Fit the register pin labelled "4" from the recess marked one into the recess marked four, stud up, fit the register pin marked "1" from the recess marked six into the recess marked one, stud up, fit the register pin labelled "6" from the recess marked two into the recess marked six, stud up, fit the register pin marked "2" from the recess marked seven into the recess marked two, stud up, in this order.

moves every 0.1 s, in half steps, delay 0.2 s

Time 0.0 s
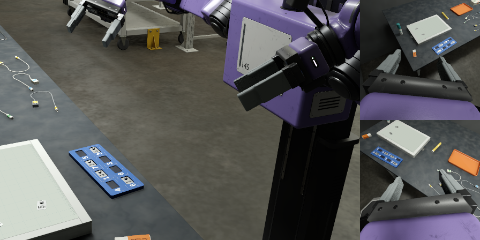C526 R440583544460561432408477533094e501574651 L521569419418557499509515598094e632590419

hold
L492502503502500498500
L477506509507500495500
L451514518513498492500
L429520531520494487500
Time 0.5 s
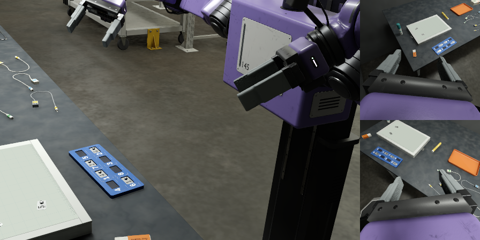C526 R440583544460561432408477533094e501574651 L521569419418557499509515599094e632589419

L409530546525488483500
L395536560527482481487
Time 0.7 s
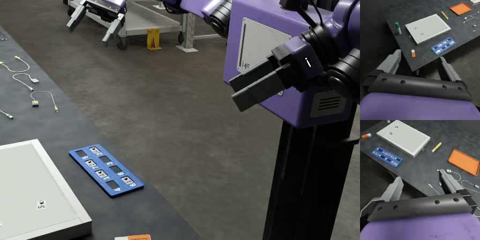C526 R440583544460561432408477533094e501574651 L518570420419559500509512599094e630587417

L391546574525474481500
L394552584521468481487
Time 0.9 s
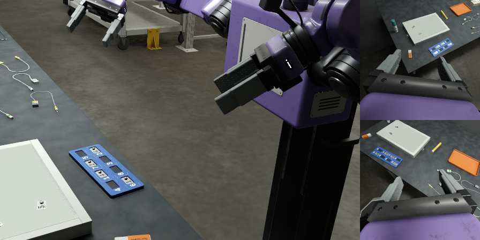C526 R440583544460561432408477533094e501574651 L511572423422563502507505600094e626581413

L403558592515460482500
L413560593509456481487
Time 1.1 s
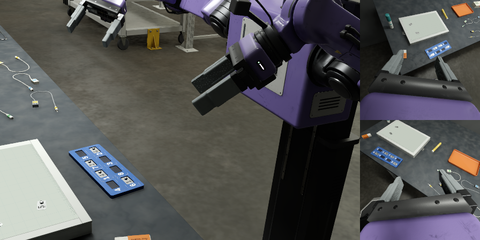C526 R440583544460561432408477533094e501574651 L503575429426567503501497600081e618572410

L425562591503454480500
L434560584499454480487
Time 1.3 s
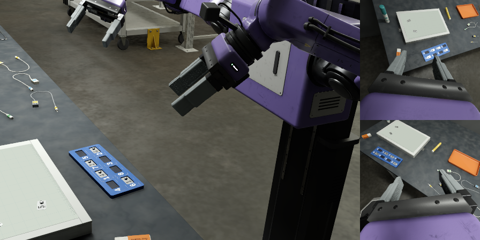C526 R440583544460562432408477533094e501574651 L494579436430571499491493599068e609562408

L443564579495458481500
L445566577492462483487
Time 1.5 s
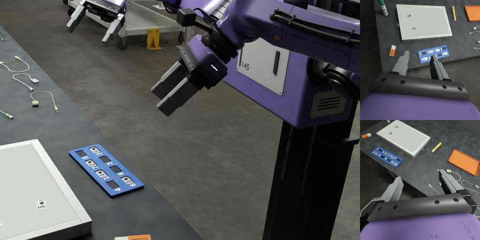C526 R440583544460562432408477533094e501574651 L488584443435575491478492597055e597553408

L447580578494472487500e355464553
L445592579495484493487
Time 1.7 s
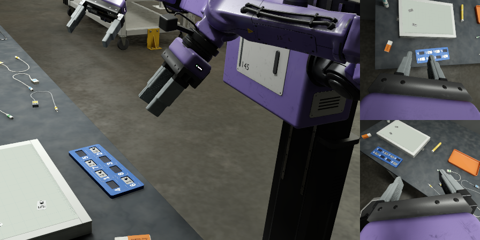C526 R440583544460562432408477533094e501574651 L483589450441579483465495594042e584545411

L446604569
L452608554
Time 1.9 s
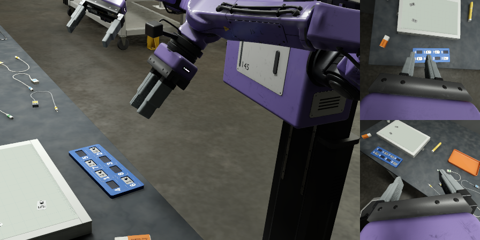C526 R440583544460562432408477533094e501574651 L479595456447581475456499590029e572541416

L461600535
L471582518
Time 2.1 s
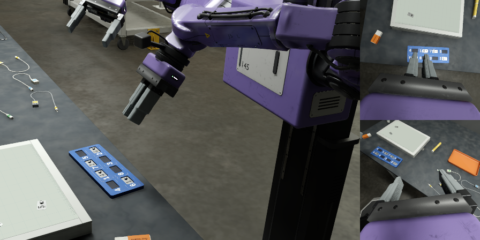C526 R440583544460562432408477533094e501574651 L474603462449581473454501589016e562541420

L479560507
L488538500
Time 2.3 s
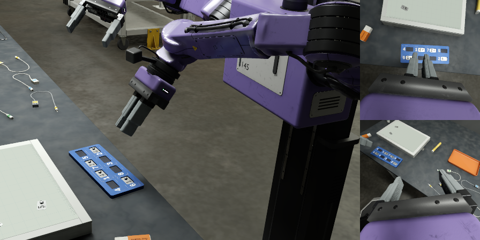C526 R440583544460562432408477533094e501574651 L471612466449581472453501589016e555544423

L494520499
hold
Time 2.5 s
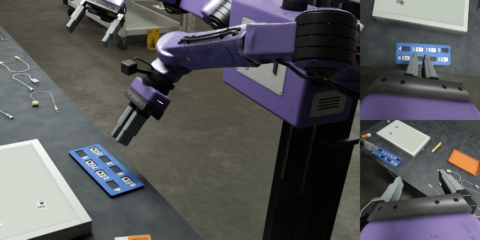C526 R440583544460562432408477533094e501574651 L469618467449581473454501589016e552547424

hold
hold
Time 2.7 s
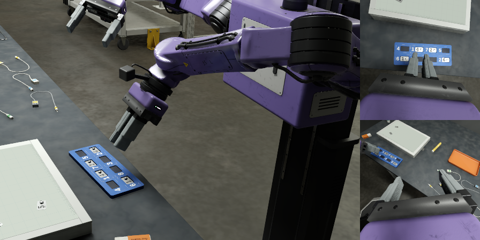C526 R440583544460561432408477533094e501574651 L468620467449581473454500589016e551548424

hold
hold
hold
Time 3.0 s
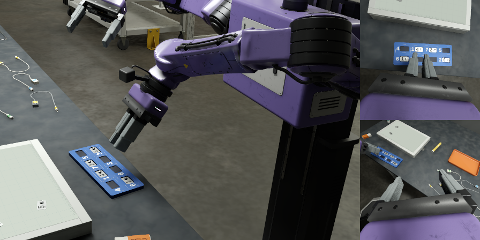C526 R440583544460561432408477533094e501574651 L468620467448581473454500589016e551548424

L485506492
L470514486
L451528477
L441540474
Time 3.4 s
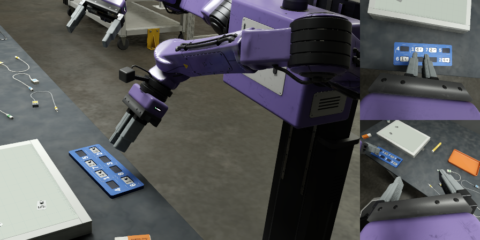C526 R440583544460561432408477533094e501574651 L468620466448581473454500589016e551548424

L449546477
L466544485
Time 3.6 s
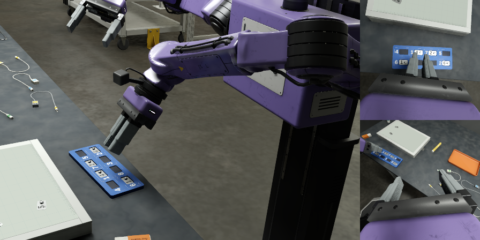C526 R440583544460561432408477533094e501574651 L464622465448581473454500589016e549550424

L485536494
L494526497
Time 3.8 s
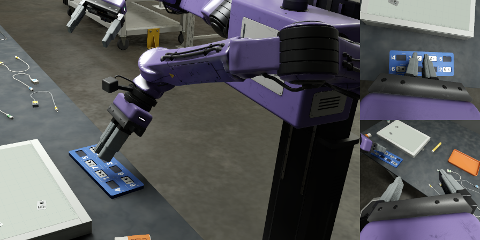C526 R440583544460562432408477533094e501574651 L459626463449581473454500589016e546552425

L498518500
L500514500
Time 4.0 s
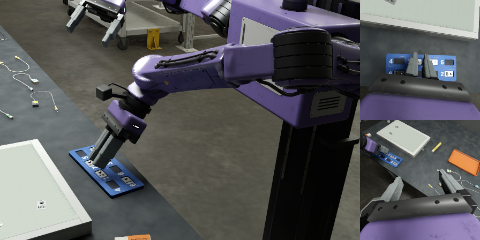C526 R440583544460562432408477533094e501574651 L457629462449581473454500589016e545554426

L500510500
L500506500500498500500
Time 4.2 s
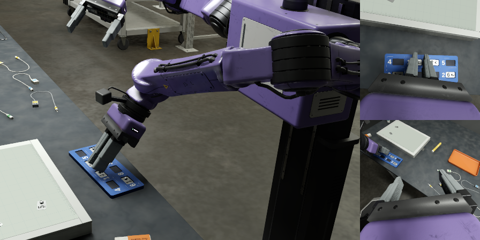C526 R440583544460561432408477533094e501574651 L457631462448581473454500589016e544555426

hold
hold
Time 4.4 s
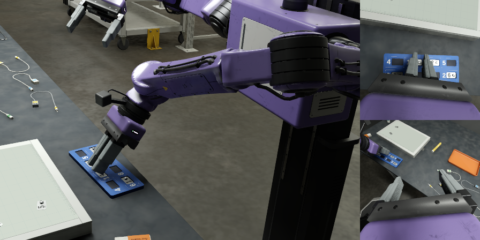C526 R440583544460561432408477533094e501574651 L457632462448581473454500589016e544556426

hold
L500500500500500500491
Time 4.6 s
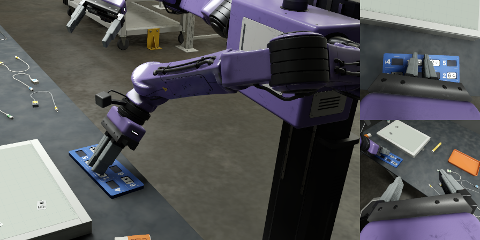C526 R440583544460561432408477533094e501574651 L457632462449581473453500588016e544556426

hold
hold
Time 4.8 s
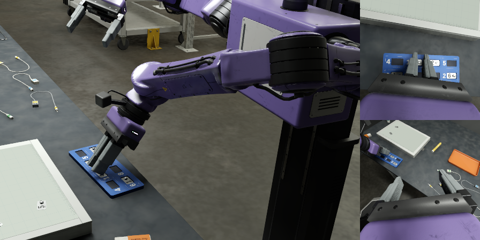C526 R440583544460561432408477533094e501574651 L457632462449581472453500588016e544556426

hold
hold
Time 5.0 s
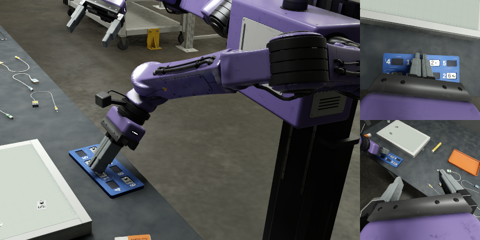C526 R440583544460561432408477533094e501574651 L457632462449581473453500588006e544556426

hold
L502494500
L502486498
L507474491
L513468482
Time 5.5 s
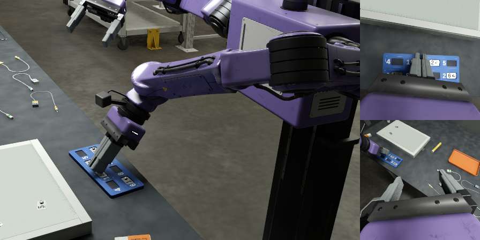C526 R440583544460561432408477533094e501574651 L457632462449581473453500588006e544556426

L525472463
L537486449
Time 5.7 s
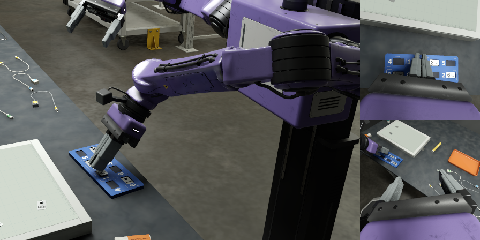C526 R440583544460561432408478533094e501574651 L458630461449581473453500588006e545555426

L538502447
L530514456500502500500
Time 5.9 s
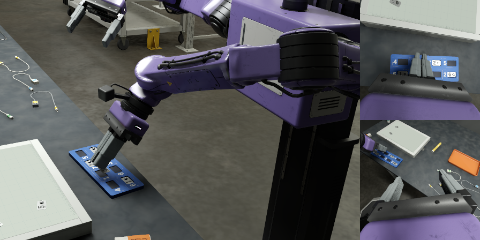C526 R440583544460561432408478533094e501574651 L460628459449581473453500588006e547554424

L518520474
L508520489
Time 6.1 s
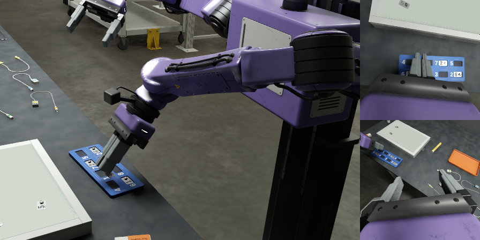C526 R440583544460561432408477533094e501574651 L463628454448581473453500588006e552553421

L503516496
hold
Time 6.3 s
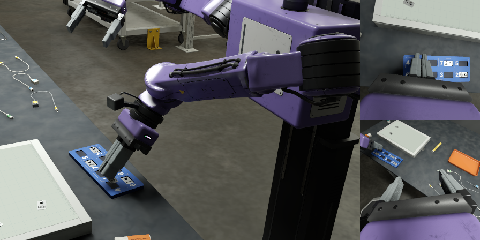C526 R440583544460561432408477533094e501574651 L464629452448581473454500589006e554554419

L500506500
hold
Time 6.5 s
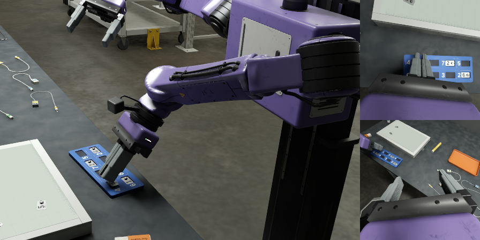C526 R440583544460561432408478533094e501574651 L464631452448581473454500589006e554555418

hold
hold
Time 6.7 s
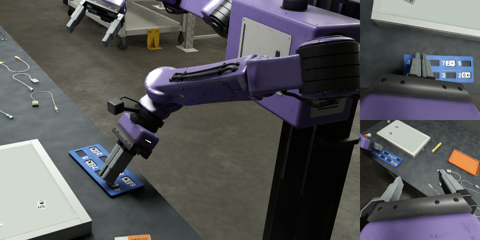C526 R440583544460561432408477533094e501574651 L464631452448581473454500589006e554555418

L500502500
hold
L500504500
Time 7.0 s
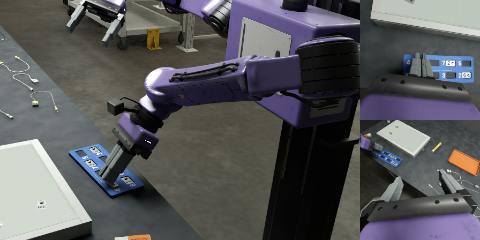C526 R440583544460561432408477533094e501574651 L464631452448581473454500589006e554555418

L500504500
L500504500
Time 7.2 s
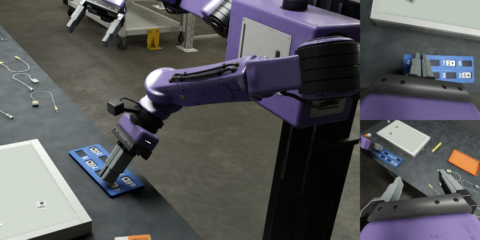C526 R440583544460561432408477533094e501574651 L464632452448581473454500589006e554555418

hold
hold
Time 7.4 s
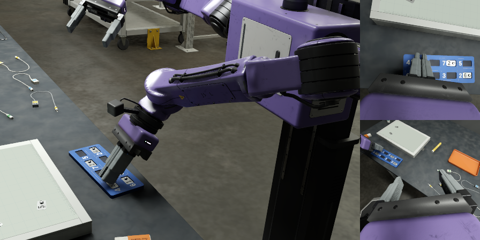C526 R440583544460561432408477533094e501574651 L464632452448581473454500589006e554556418

hold
hold
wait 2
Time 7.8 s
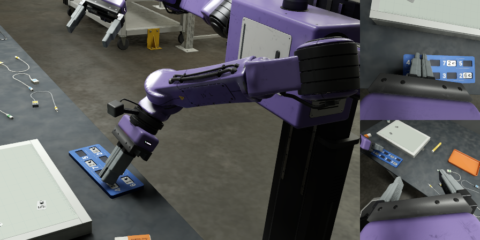C526 R440583544460561432408477533094e501574651 L464632452448581473454500589006e554556418

L502500500
L502500500500500500510
hold
L500500500
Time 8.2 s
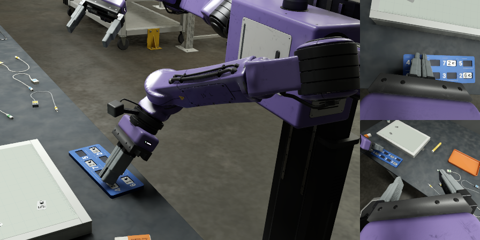C526 R440583544460561432408477533094e501574651 L464632452448581473454500589011e554556418

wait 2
L500492500
L504484503
L517474510502498498500
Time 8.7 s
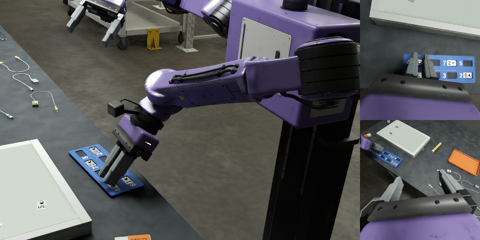C526 R440583544460561432408477533094e501574651 L464632452448581473454500589016e554556418

L530472520
L539486528503498496500
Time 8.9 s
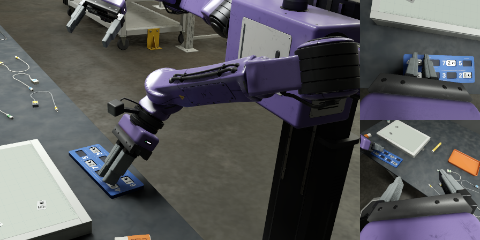C526 R440583544460561432408477533094e501574651 L464631452448581473454500589016e554555418

L539504528
L528518520501500496500
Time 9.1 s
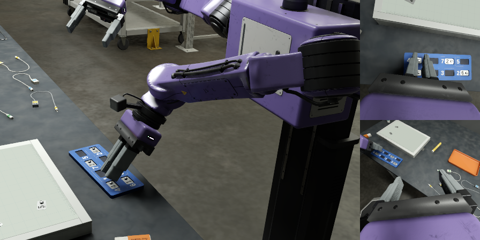C526 R440583544460561432408478533094e501574651 L466629453449582473453500588016e555554418

L515522510
L505520505
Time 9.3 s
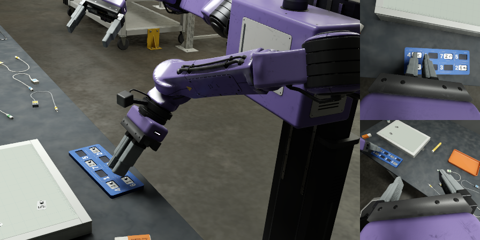C526 R440583544460561432408477533094e501574651 L469628455449582473453500588016e556553418

L502514502
hold
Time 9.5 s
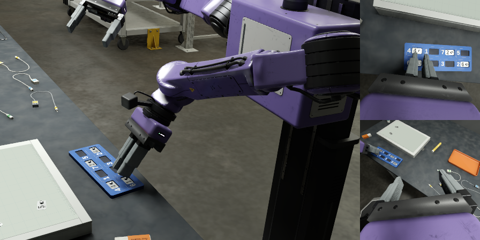C526 R440583544460561432408477533094e501574651 L471630457450583474453500588016e556553418

L500504500
hold
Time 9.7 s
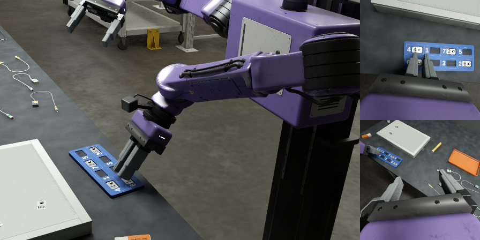C526 R440583544460561432408477533094e501574651 L471632457451583474453500588016e555554418

hold
hold
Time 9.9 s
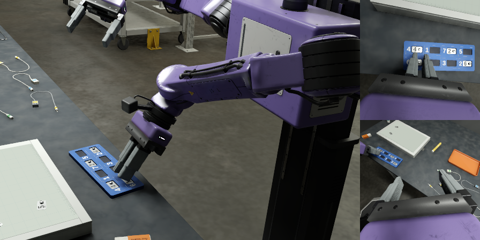C526 R440583544460561432408477533094e501574651 L471632457451583474453500588016e555554418

L500500500500500500491
hold
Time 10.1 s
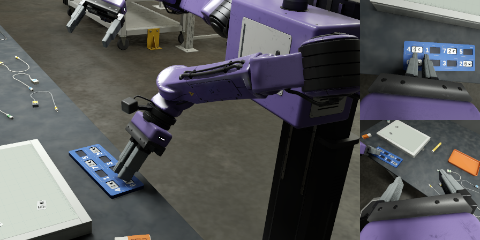C526 R440583544460561432408477533094e501574651 L471632457451583474453500588016e555554418

hold
hold
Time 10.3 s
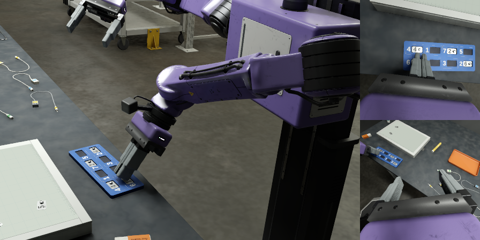C526 R440583544460561432408477533094e501574651 L471632457451583474453500588005e555554418

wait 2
L500494500
L498486502
L489472505
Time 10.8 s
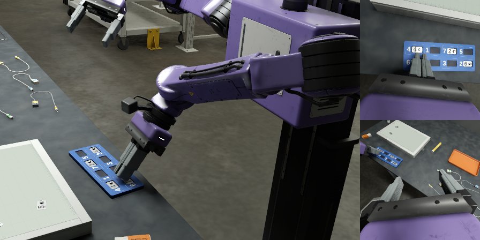C526 R440583544460561432408477533094e501574651 L471632457451583474453500588005e555554418

L474466511
L447472519
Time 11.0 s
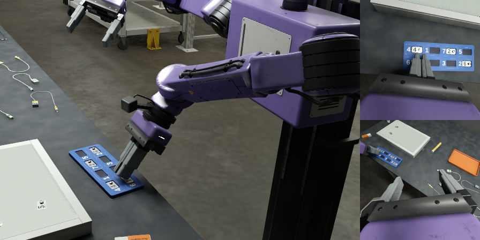C526 R440583544460561432408477533094e501574651 L471631457451583474453500588005e555554418

L426486524
L426504526502502500500
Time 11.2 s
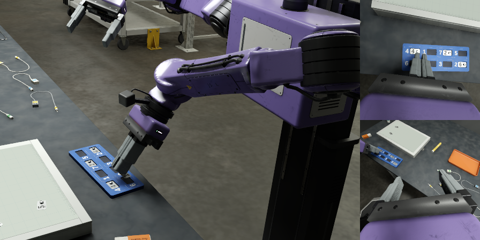C526 R440583544460561432408477533094e501574651 L469628458450583474453500588006e555553419

L441514520
L466520512
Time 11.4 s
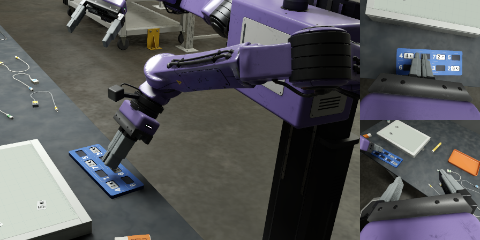C526 R440583544460561432408477533094e501574651 L463627460451583474453500588006e551553422

L485518504
L498516502
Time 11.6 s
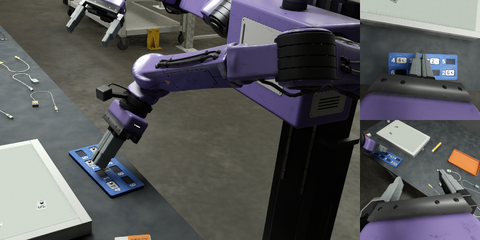C526 R440583544460562432408478533094e501574651 L458629462451583474454500589006e546554424

L500510500
L500506500
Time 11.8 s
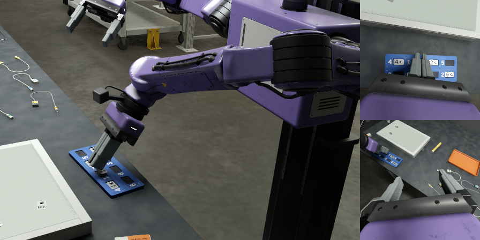C526 R440583544460561432408477533094e501574651 L457630462450583475454500589005e545555425

hold
hold
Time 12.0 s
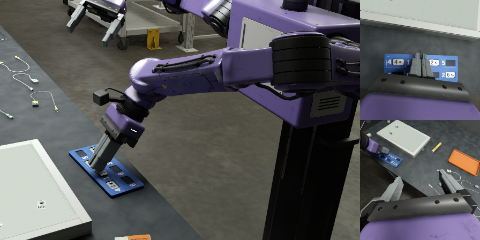C526 R440583544460561432408477533094e501574651 L457631462450583475454500589005e545556425

hold
L500502500
L500504500
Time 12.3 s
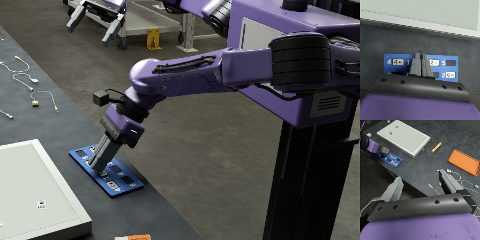C526 R440583544460561432408477533094e501574651 L457631462450583475454500589006e545556425

L500506500
hold
L500504500
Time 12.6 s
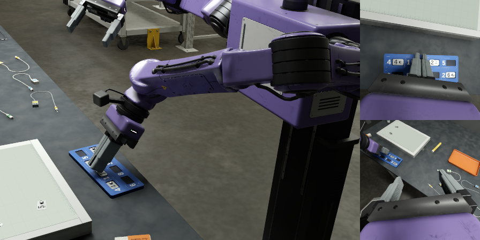C526 R440583544460561432408477533094e501574651 L457632462450583475454500589006e545556425

hold
hold
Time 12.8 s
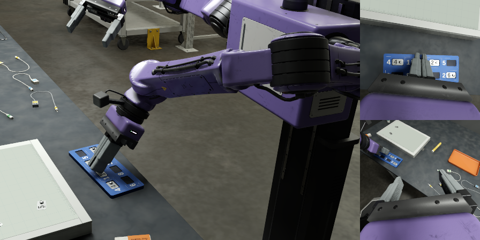C526 R440583544460561432408477533094e501574651 L457632462450583475454500589006e544556425

hold
hold
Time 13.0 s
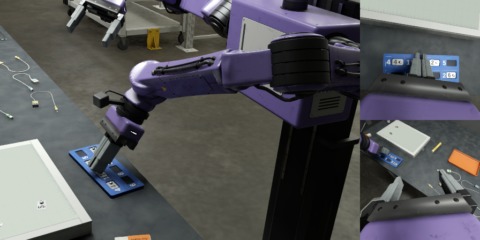C526 R440583544460561432408477533094e501574651 L457632462450583475454500589006e544556425

L500500500500500500510
hold
hold
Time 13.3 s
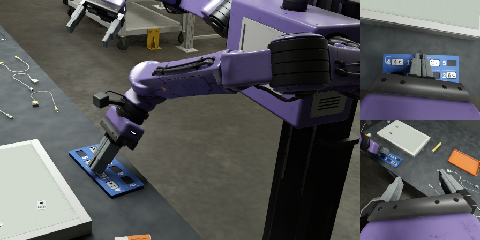C526 R440583544460561432408477533094e501574651 L457632462450583475454500589006e544556425

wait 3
L500492500
L500484502
L496472516
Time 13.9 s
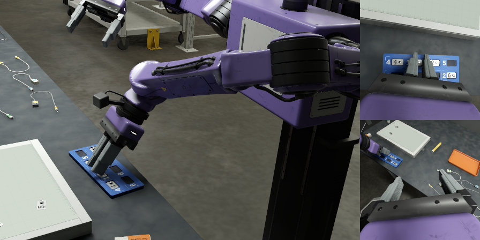C526 R440583544460561432408477533094e501574651 L457632462450583475454500589016e544556425

L491466533498500502500
L481470564
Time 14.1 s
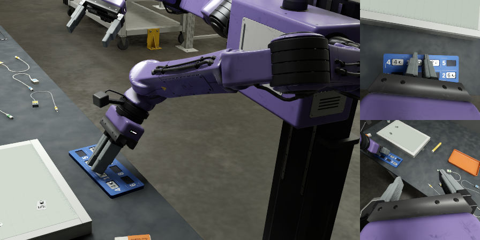C526 R440583544460561432408477533094e501574651 L457632462450583475454500589016e544556425

L476482590497500504500
L469496605497500504500
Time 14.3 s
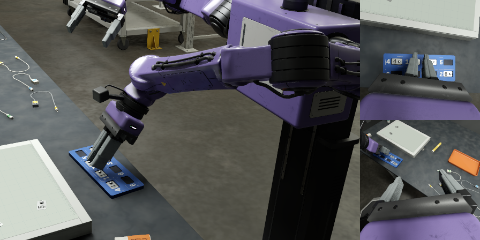C526 R440583544460561432408477533094e501574651 L456629464450583475454499589016e544555426

L471506607497500504500
L476514590497500504500
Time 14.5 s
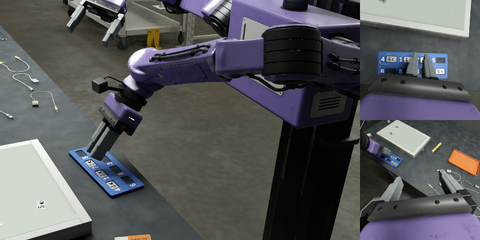C526 R440583544460562432408477533094e501574651 L455627470449582474454500589016e540553431

L483518566
L491522539
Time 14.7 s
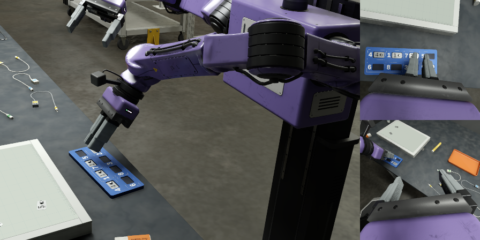C526 R440583544460562432408477533094e501574651 L452627479449582473454500589016e535554437

L496522518
L499518506500500502500
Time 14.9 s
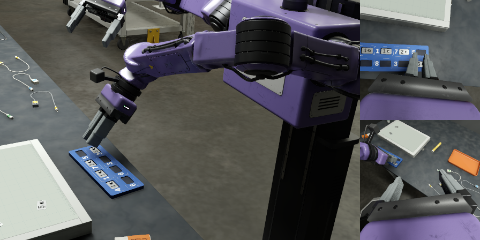C526 R440583544460561432408478533094e501574651 L451628485448581473454501589016e532555442

L500512500
L500508500
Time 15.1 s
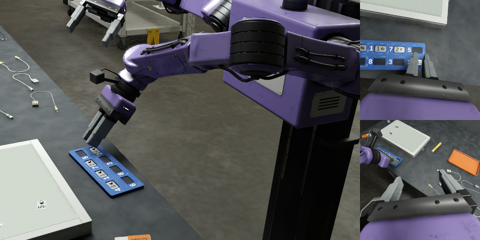C526 R440583544460561432408477533094e501574651 L450630487448581473454500589016e530556443

hold
hold
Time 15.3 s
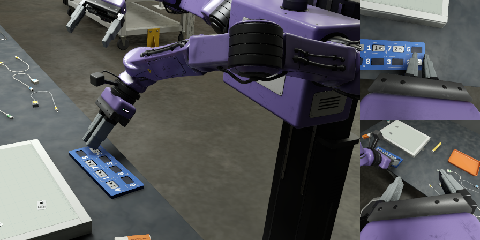C526 R440583544460561432408477533094e501574651 L450632488447580472454500589016e530556444

hold
L500500498500500500491
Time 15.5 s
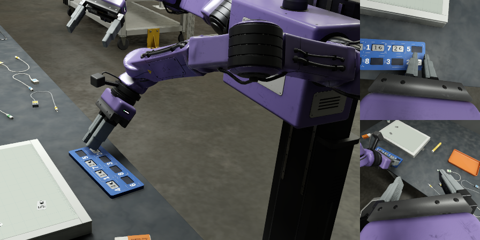C526 R440583544460561432408477533094e501574651 L450632488447580472454500589016e530557444

hold
hold
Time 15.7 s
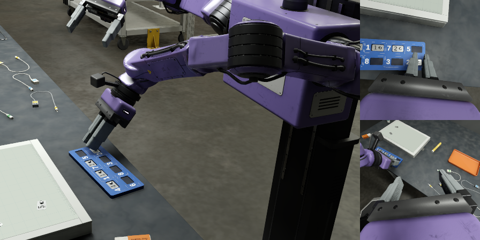C526 R440583544460561432408477533094e501574651 L450632488447580472454500589016e530557444

hold
hold
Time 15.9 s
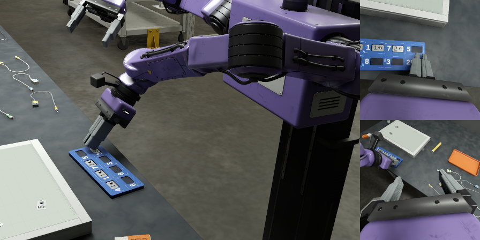C526 R440583544460561432408477533094e501574651 L450632487447580472454500589005e530557444

hold
L502494500
L502484498
L510470489
L520462472
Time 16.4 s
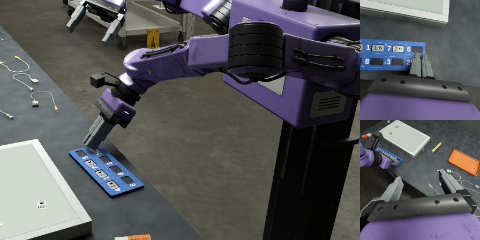C526 R440583544460561432408477533094e501574651 L450632487447580472454500589006e530557444

L540464447
L555474423
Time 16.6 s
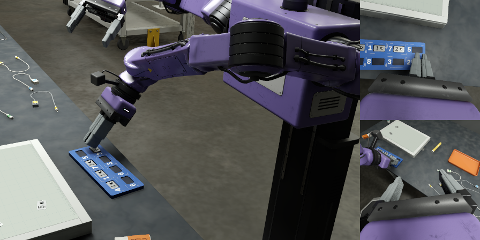C526 R440583544460561432408478533094e501574651 L450630487447580472454500589006e531556443

L567486406
L572498399
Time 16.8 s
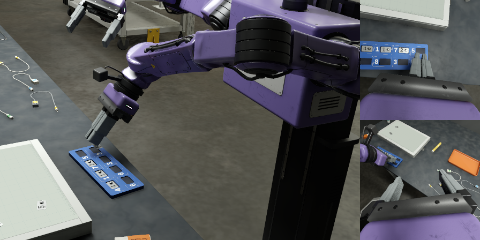C526 R440583544460561432408478533094e501574651 L453627484447580472454500589006e533553440

L572506399
L570514405
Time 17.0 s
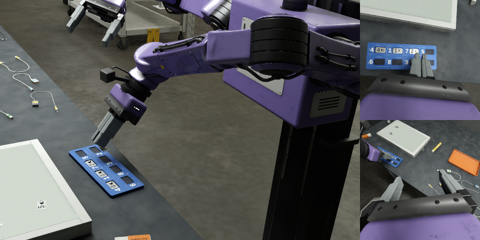C526 R440583544460561432408478533094e501574651 L458625477447580473454500589006e539552433

L557520421
L544524441
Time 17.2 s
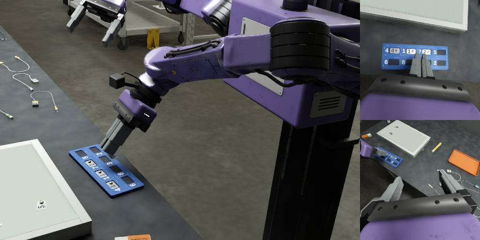C526 R440583544460561432408477533094e501574651 L463626468447580473454500589006e546551426

L525524465
L512522484
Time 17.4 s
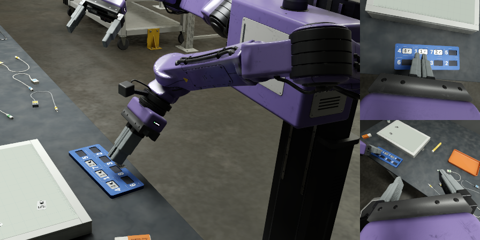C526 R440583544460561432408477533094e501574651 L468627461447580473454500589006e552551421

L503516494
L500512500
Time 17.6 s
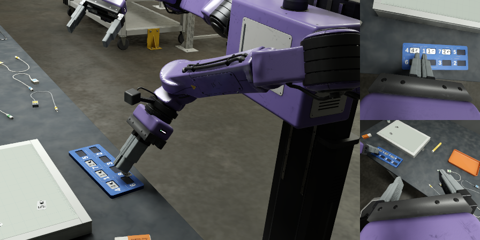C526 R440583544460561432408477533094e501574651 L471629457447580473454500589006e556552418

L500506500
hold
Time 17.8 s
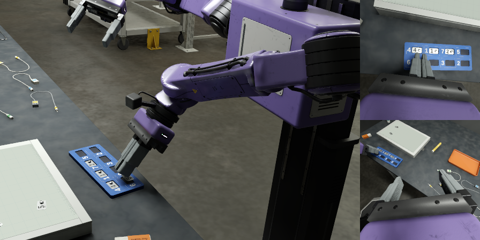C526 R440583544460561432408478533094e501574651 L472630457447580472454500589006e556553418

hold
L500502500
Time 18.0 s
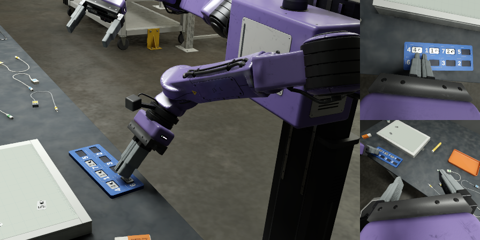C526 R440583544460561432408477533094e501574651 L471631457447580472454500589006e556553418

L500504500
L500506500
hold
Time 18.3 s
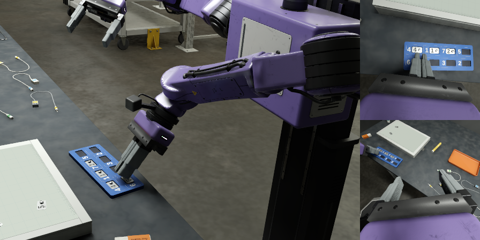C526 R440583544460561432408477533094e501574651 L472631457447580472454500589006e556554418

L500504500
hold
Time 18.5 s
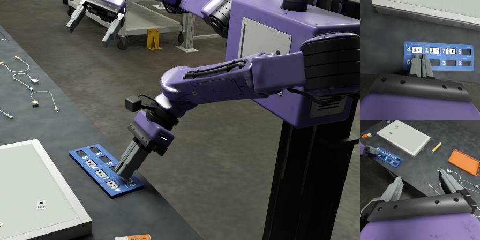C526 R440583544460561432408477533094e501574651 L472632457447580472454500589006e555554418

hold
hold
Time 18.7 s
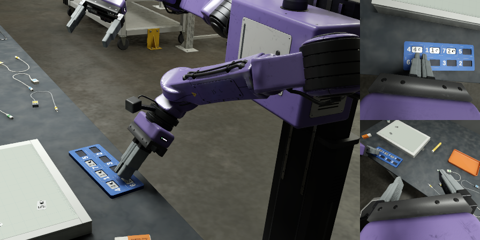C526 R440583544460561432408477533094e501574651 L472632457447580472454500589006e555554418

hold
L500500500500500500510
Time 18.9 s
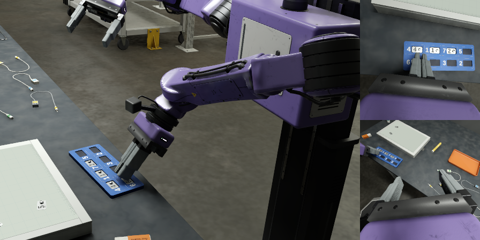C526 R440583544460561432408477533094e501574651 L471632457447580472454500589006e555554418

hold
hold
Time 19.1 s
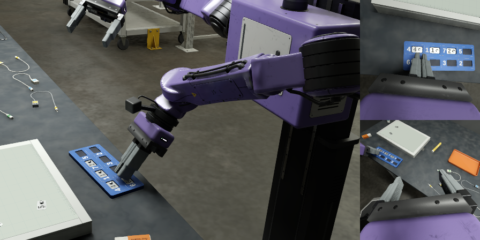C526 R440583544460561432408477533094e501574651 L471632457447580472454500589011e555554418

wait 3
L502492500
L500484502
L489472509
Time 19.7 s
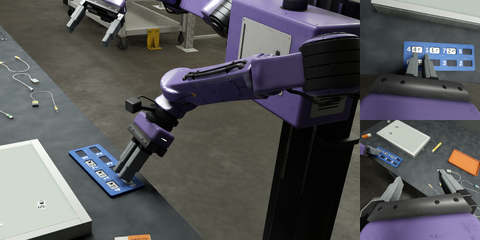C526 R440583544460561432408477533094e501574651 L471632457447580472454500589016e555554418

L471466520
L446472537
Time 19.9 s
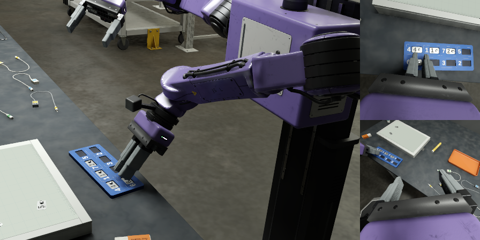C526 R440583544460561432408477533094e501574651 L472631457447580472454500589016e555554418

L424482552
L413496563
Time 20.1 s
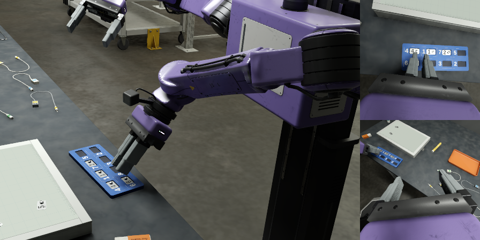C526 R440583544460561432408477533094e501574651 L469628459447580472454500589016e555552419

L410504564
L424514554502502500500
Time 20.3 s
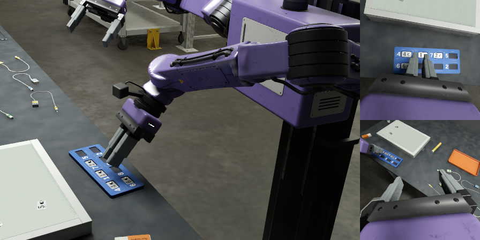C526 R440583544460562432408477533094e501574651 L463627463447580472454500589016e550552423

L444520541
L466522524
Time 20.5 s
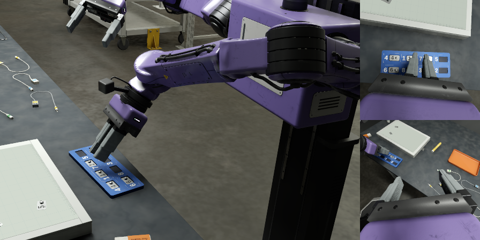C526 R440583544460562432408477533094e501574651 L456627468448581472454501589016e543553428

L484520512
L495518503
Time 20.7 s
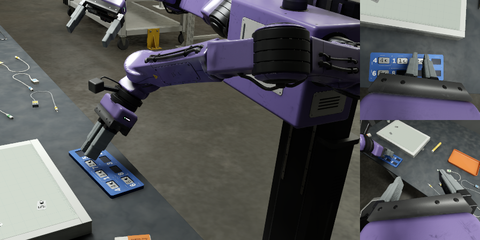C526 R440583544460562432408477533094e501574651 L451629471448581473454500589016e538555432

L500512500
L500508500
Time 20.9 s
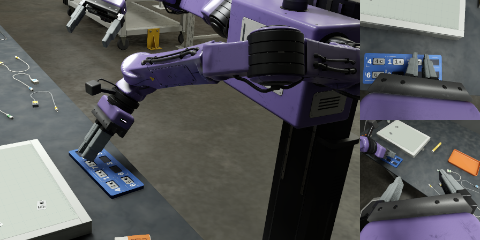C526 R440583544460562432408477533094e501574651 L450631472448581473454500589016e537556434

hold
L500504500
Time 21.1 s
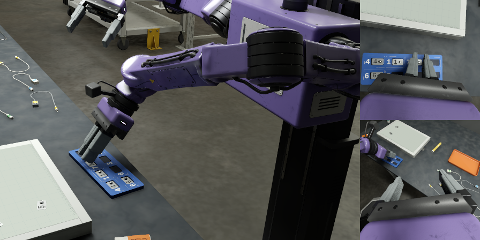C526 R440583544460561432408477533094e501574651 L450632472447581473454500589016e536557434

hold
hold
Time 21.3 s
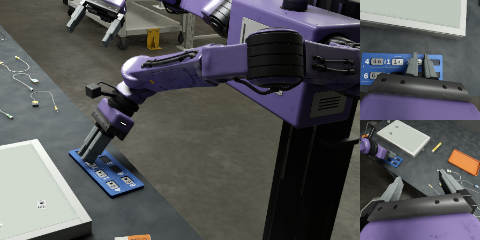C526 R440583544460561432408477533094e501574651 L450632472447581473454500589016e536557434

hold
L502500500500500500491
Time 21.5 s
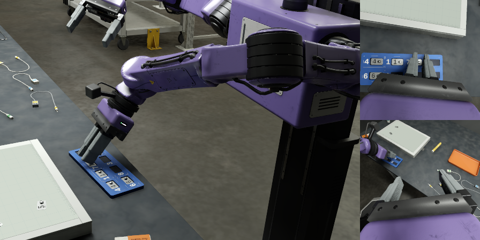C526 R440583544460561432408477533094e501574651 L450632472447581473454500589016e536557434

hold
hold
hold
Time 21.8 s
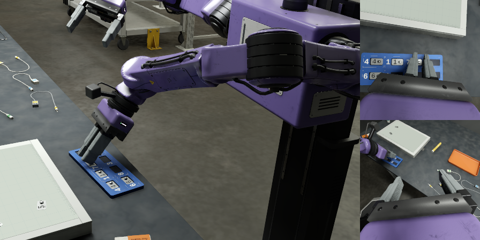C526 R440583544460561432408477533094e501574651 L450632472447581473454500589013e536557434

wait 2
L500492500
L500484502
L500472512
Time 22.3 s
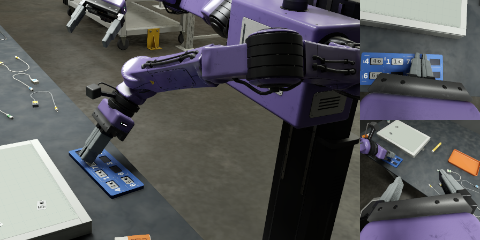C526 R440583544460561432408477533094e501574651 L450632472447581473454500589006e536557434

L500466528
L498472556
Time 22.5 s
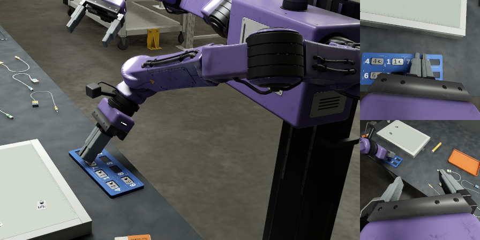C526 R440583544460561432408477533094e501574651 L450632472447581473454500589006e536557434

L500486577
L499504579
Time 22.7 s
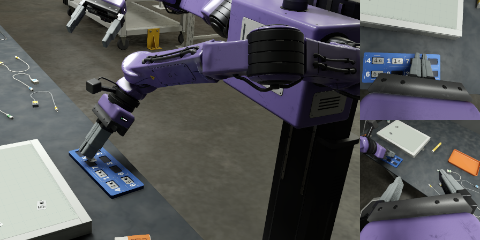C526 R440583544460561432408477533094e501574651 L450629474447581473455499589006e536555434

L499514563
L499520536
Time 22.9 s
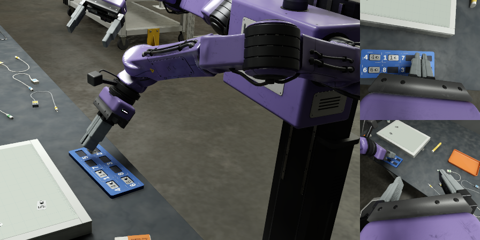C526 R440583544460561432408477533094e501574651 L450627479447581473454500589006e534554438

L500520516
L501516504
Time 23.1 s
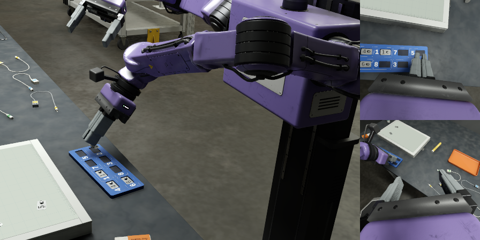C526 R440583544460561432408478533094e501574651 L450628485447581473454500589006e532555441

L502510502
hold
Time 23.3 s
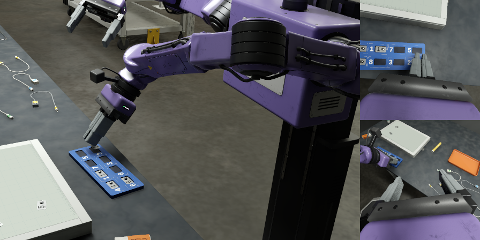C526 R440583544460561432408477533094e501574651 L450630487447581473454500589006e531556443

hold
L500502500
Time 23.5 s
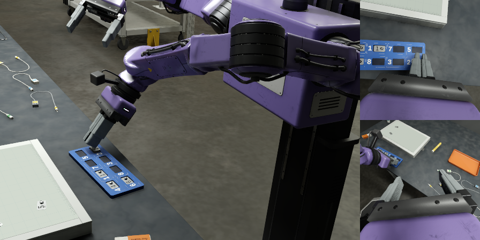C526 R440583544460561432408477533094e501574651 L450631487447581473454500589006e530556443

hold
hold
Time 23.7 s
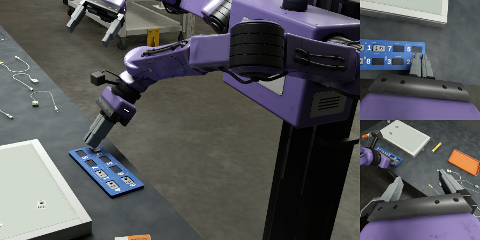C526 R440583544460561432408477533094e501574651 L450631488447581473454500589006e530556443

hold
L500502500
hold
L500504500
L500504500
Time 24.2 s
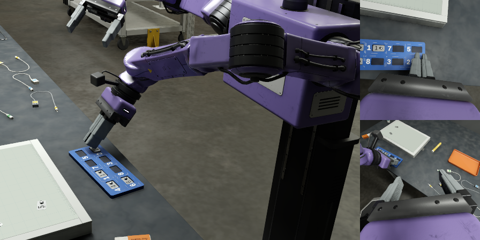C526 R440583544460561432408477533094e501574651 L450631488447581473454500589006e530556443

L500504500
L500504500
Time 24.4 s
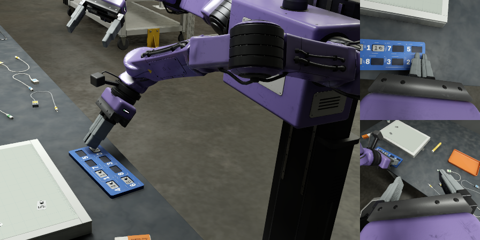C526 R440583544460561432408477533094e501574651 L450632488447581473454500589006e530557443

hold
hold
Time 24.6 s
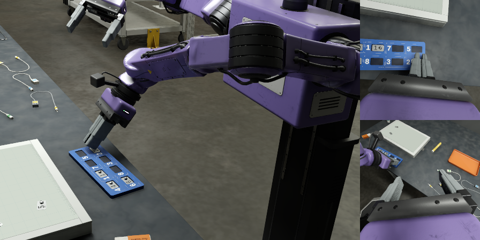C526 R440583544460561432408477533094e501574651 L450632488447581473454500589006e530557443

hold
L500500498500498500510
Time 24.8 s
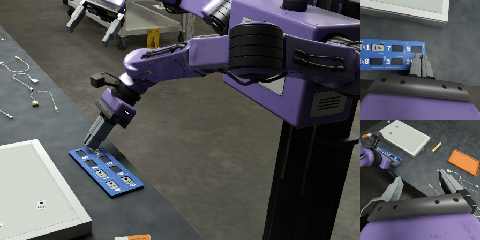C526 R440583544460561432408477533094e501574651 L450632488447581473454500589006e530557443

hold
hold
hold
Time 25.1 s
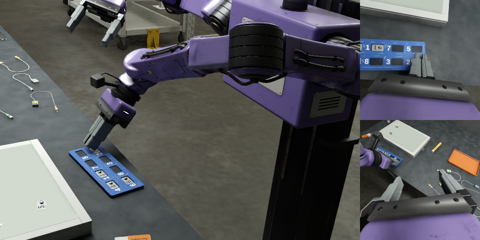C526 R440583544460561432408477533094e501574651 L450632488447581473454500589008e530557443

hold
hold
L502490500
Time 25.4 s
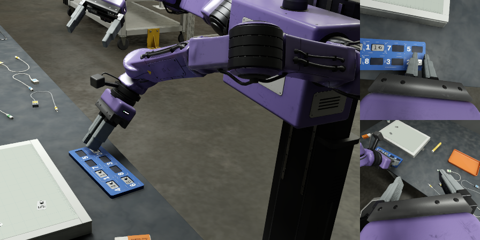C526 R440583544460561432408477533094e501574651 L450632487447581473454500589016e530557443

L502480500
L506460501
L512444500500500498526
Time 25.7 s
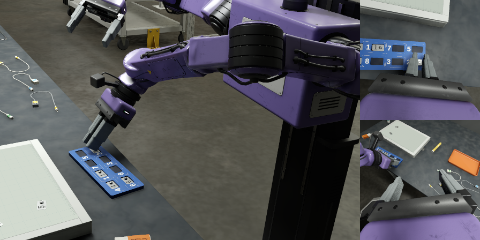C526 R440583544460561432408477533094e501574651 L450632487447581473454500589016e530557443

L522424499
L533414496500500498537
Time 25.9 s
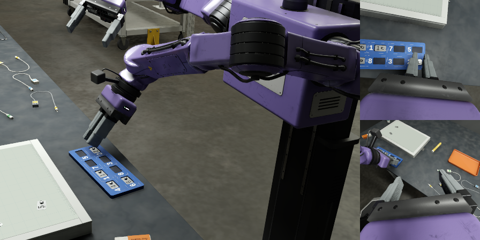C526 R440583544460561432408477533094e501574651 L451629487447581473454500589017e531556443

L543414496500500498500
L547424496500500498526
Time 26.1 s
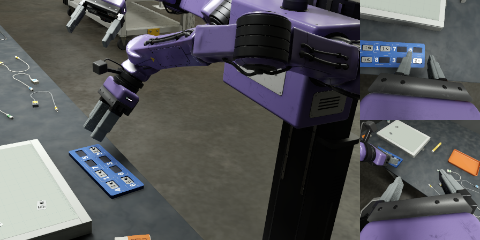C526 R440583544460561432408478533094e501574651 L452623487448581473454500589056e532552442

L543442496
L535458497500500498500
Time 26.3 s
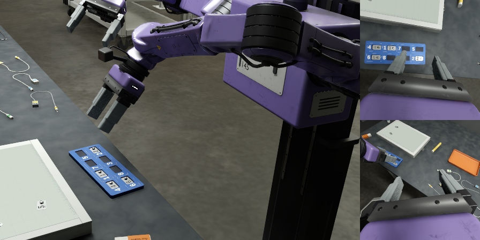C526 R440583544460561432408478533094e501574651 L456615487448581473454500589082e535548440

L522476499
hold
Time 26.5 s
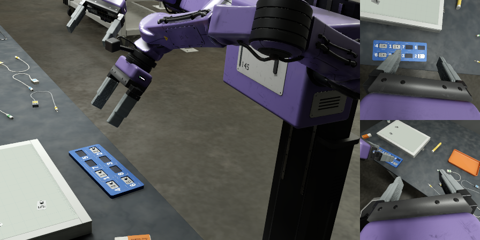C526 R440583544460561432408477533094e501574651 L459611487448581473454500589094e538545439

hold
hold
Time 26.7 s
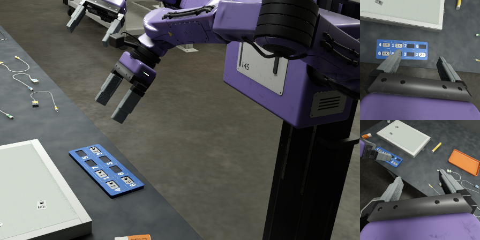C526 R440583544460561432408477533094e501574651 L461609487449582473454500589094e540543437

hold
hold
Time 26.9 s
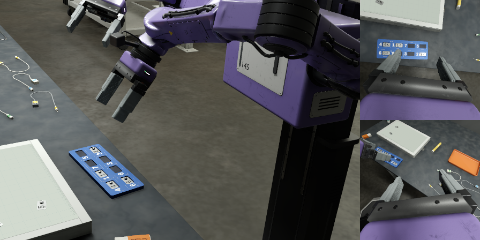C526 R440583544460561432408478533094e501574651 L461609487449582473454500589094e540543437

hold
hold
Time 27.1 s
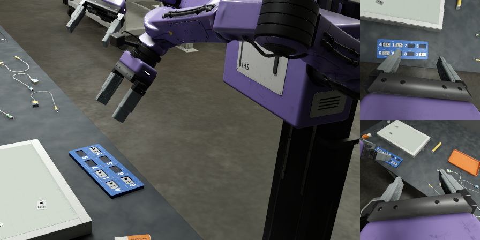C526 R440583544460561432408477533094e501574651 L461609487449582473454500589094e540543437

hold
hold
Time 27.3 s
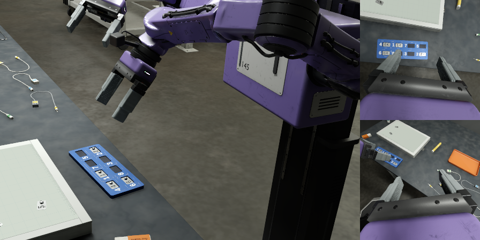C526 R440583544460561432408477533094e501574651 L461609487449582473454500589094e540543437

hold
hold
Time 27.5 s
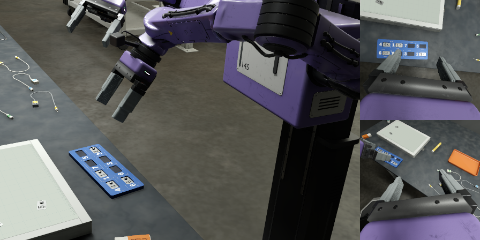C526 R440583544460561432408477533094e501574651 L461609487449582473454500589094e540543437

done
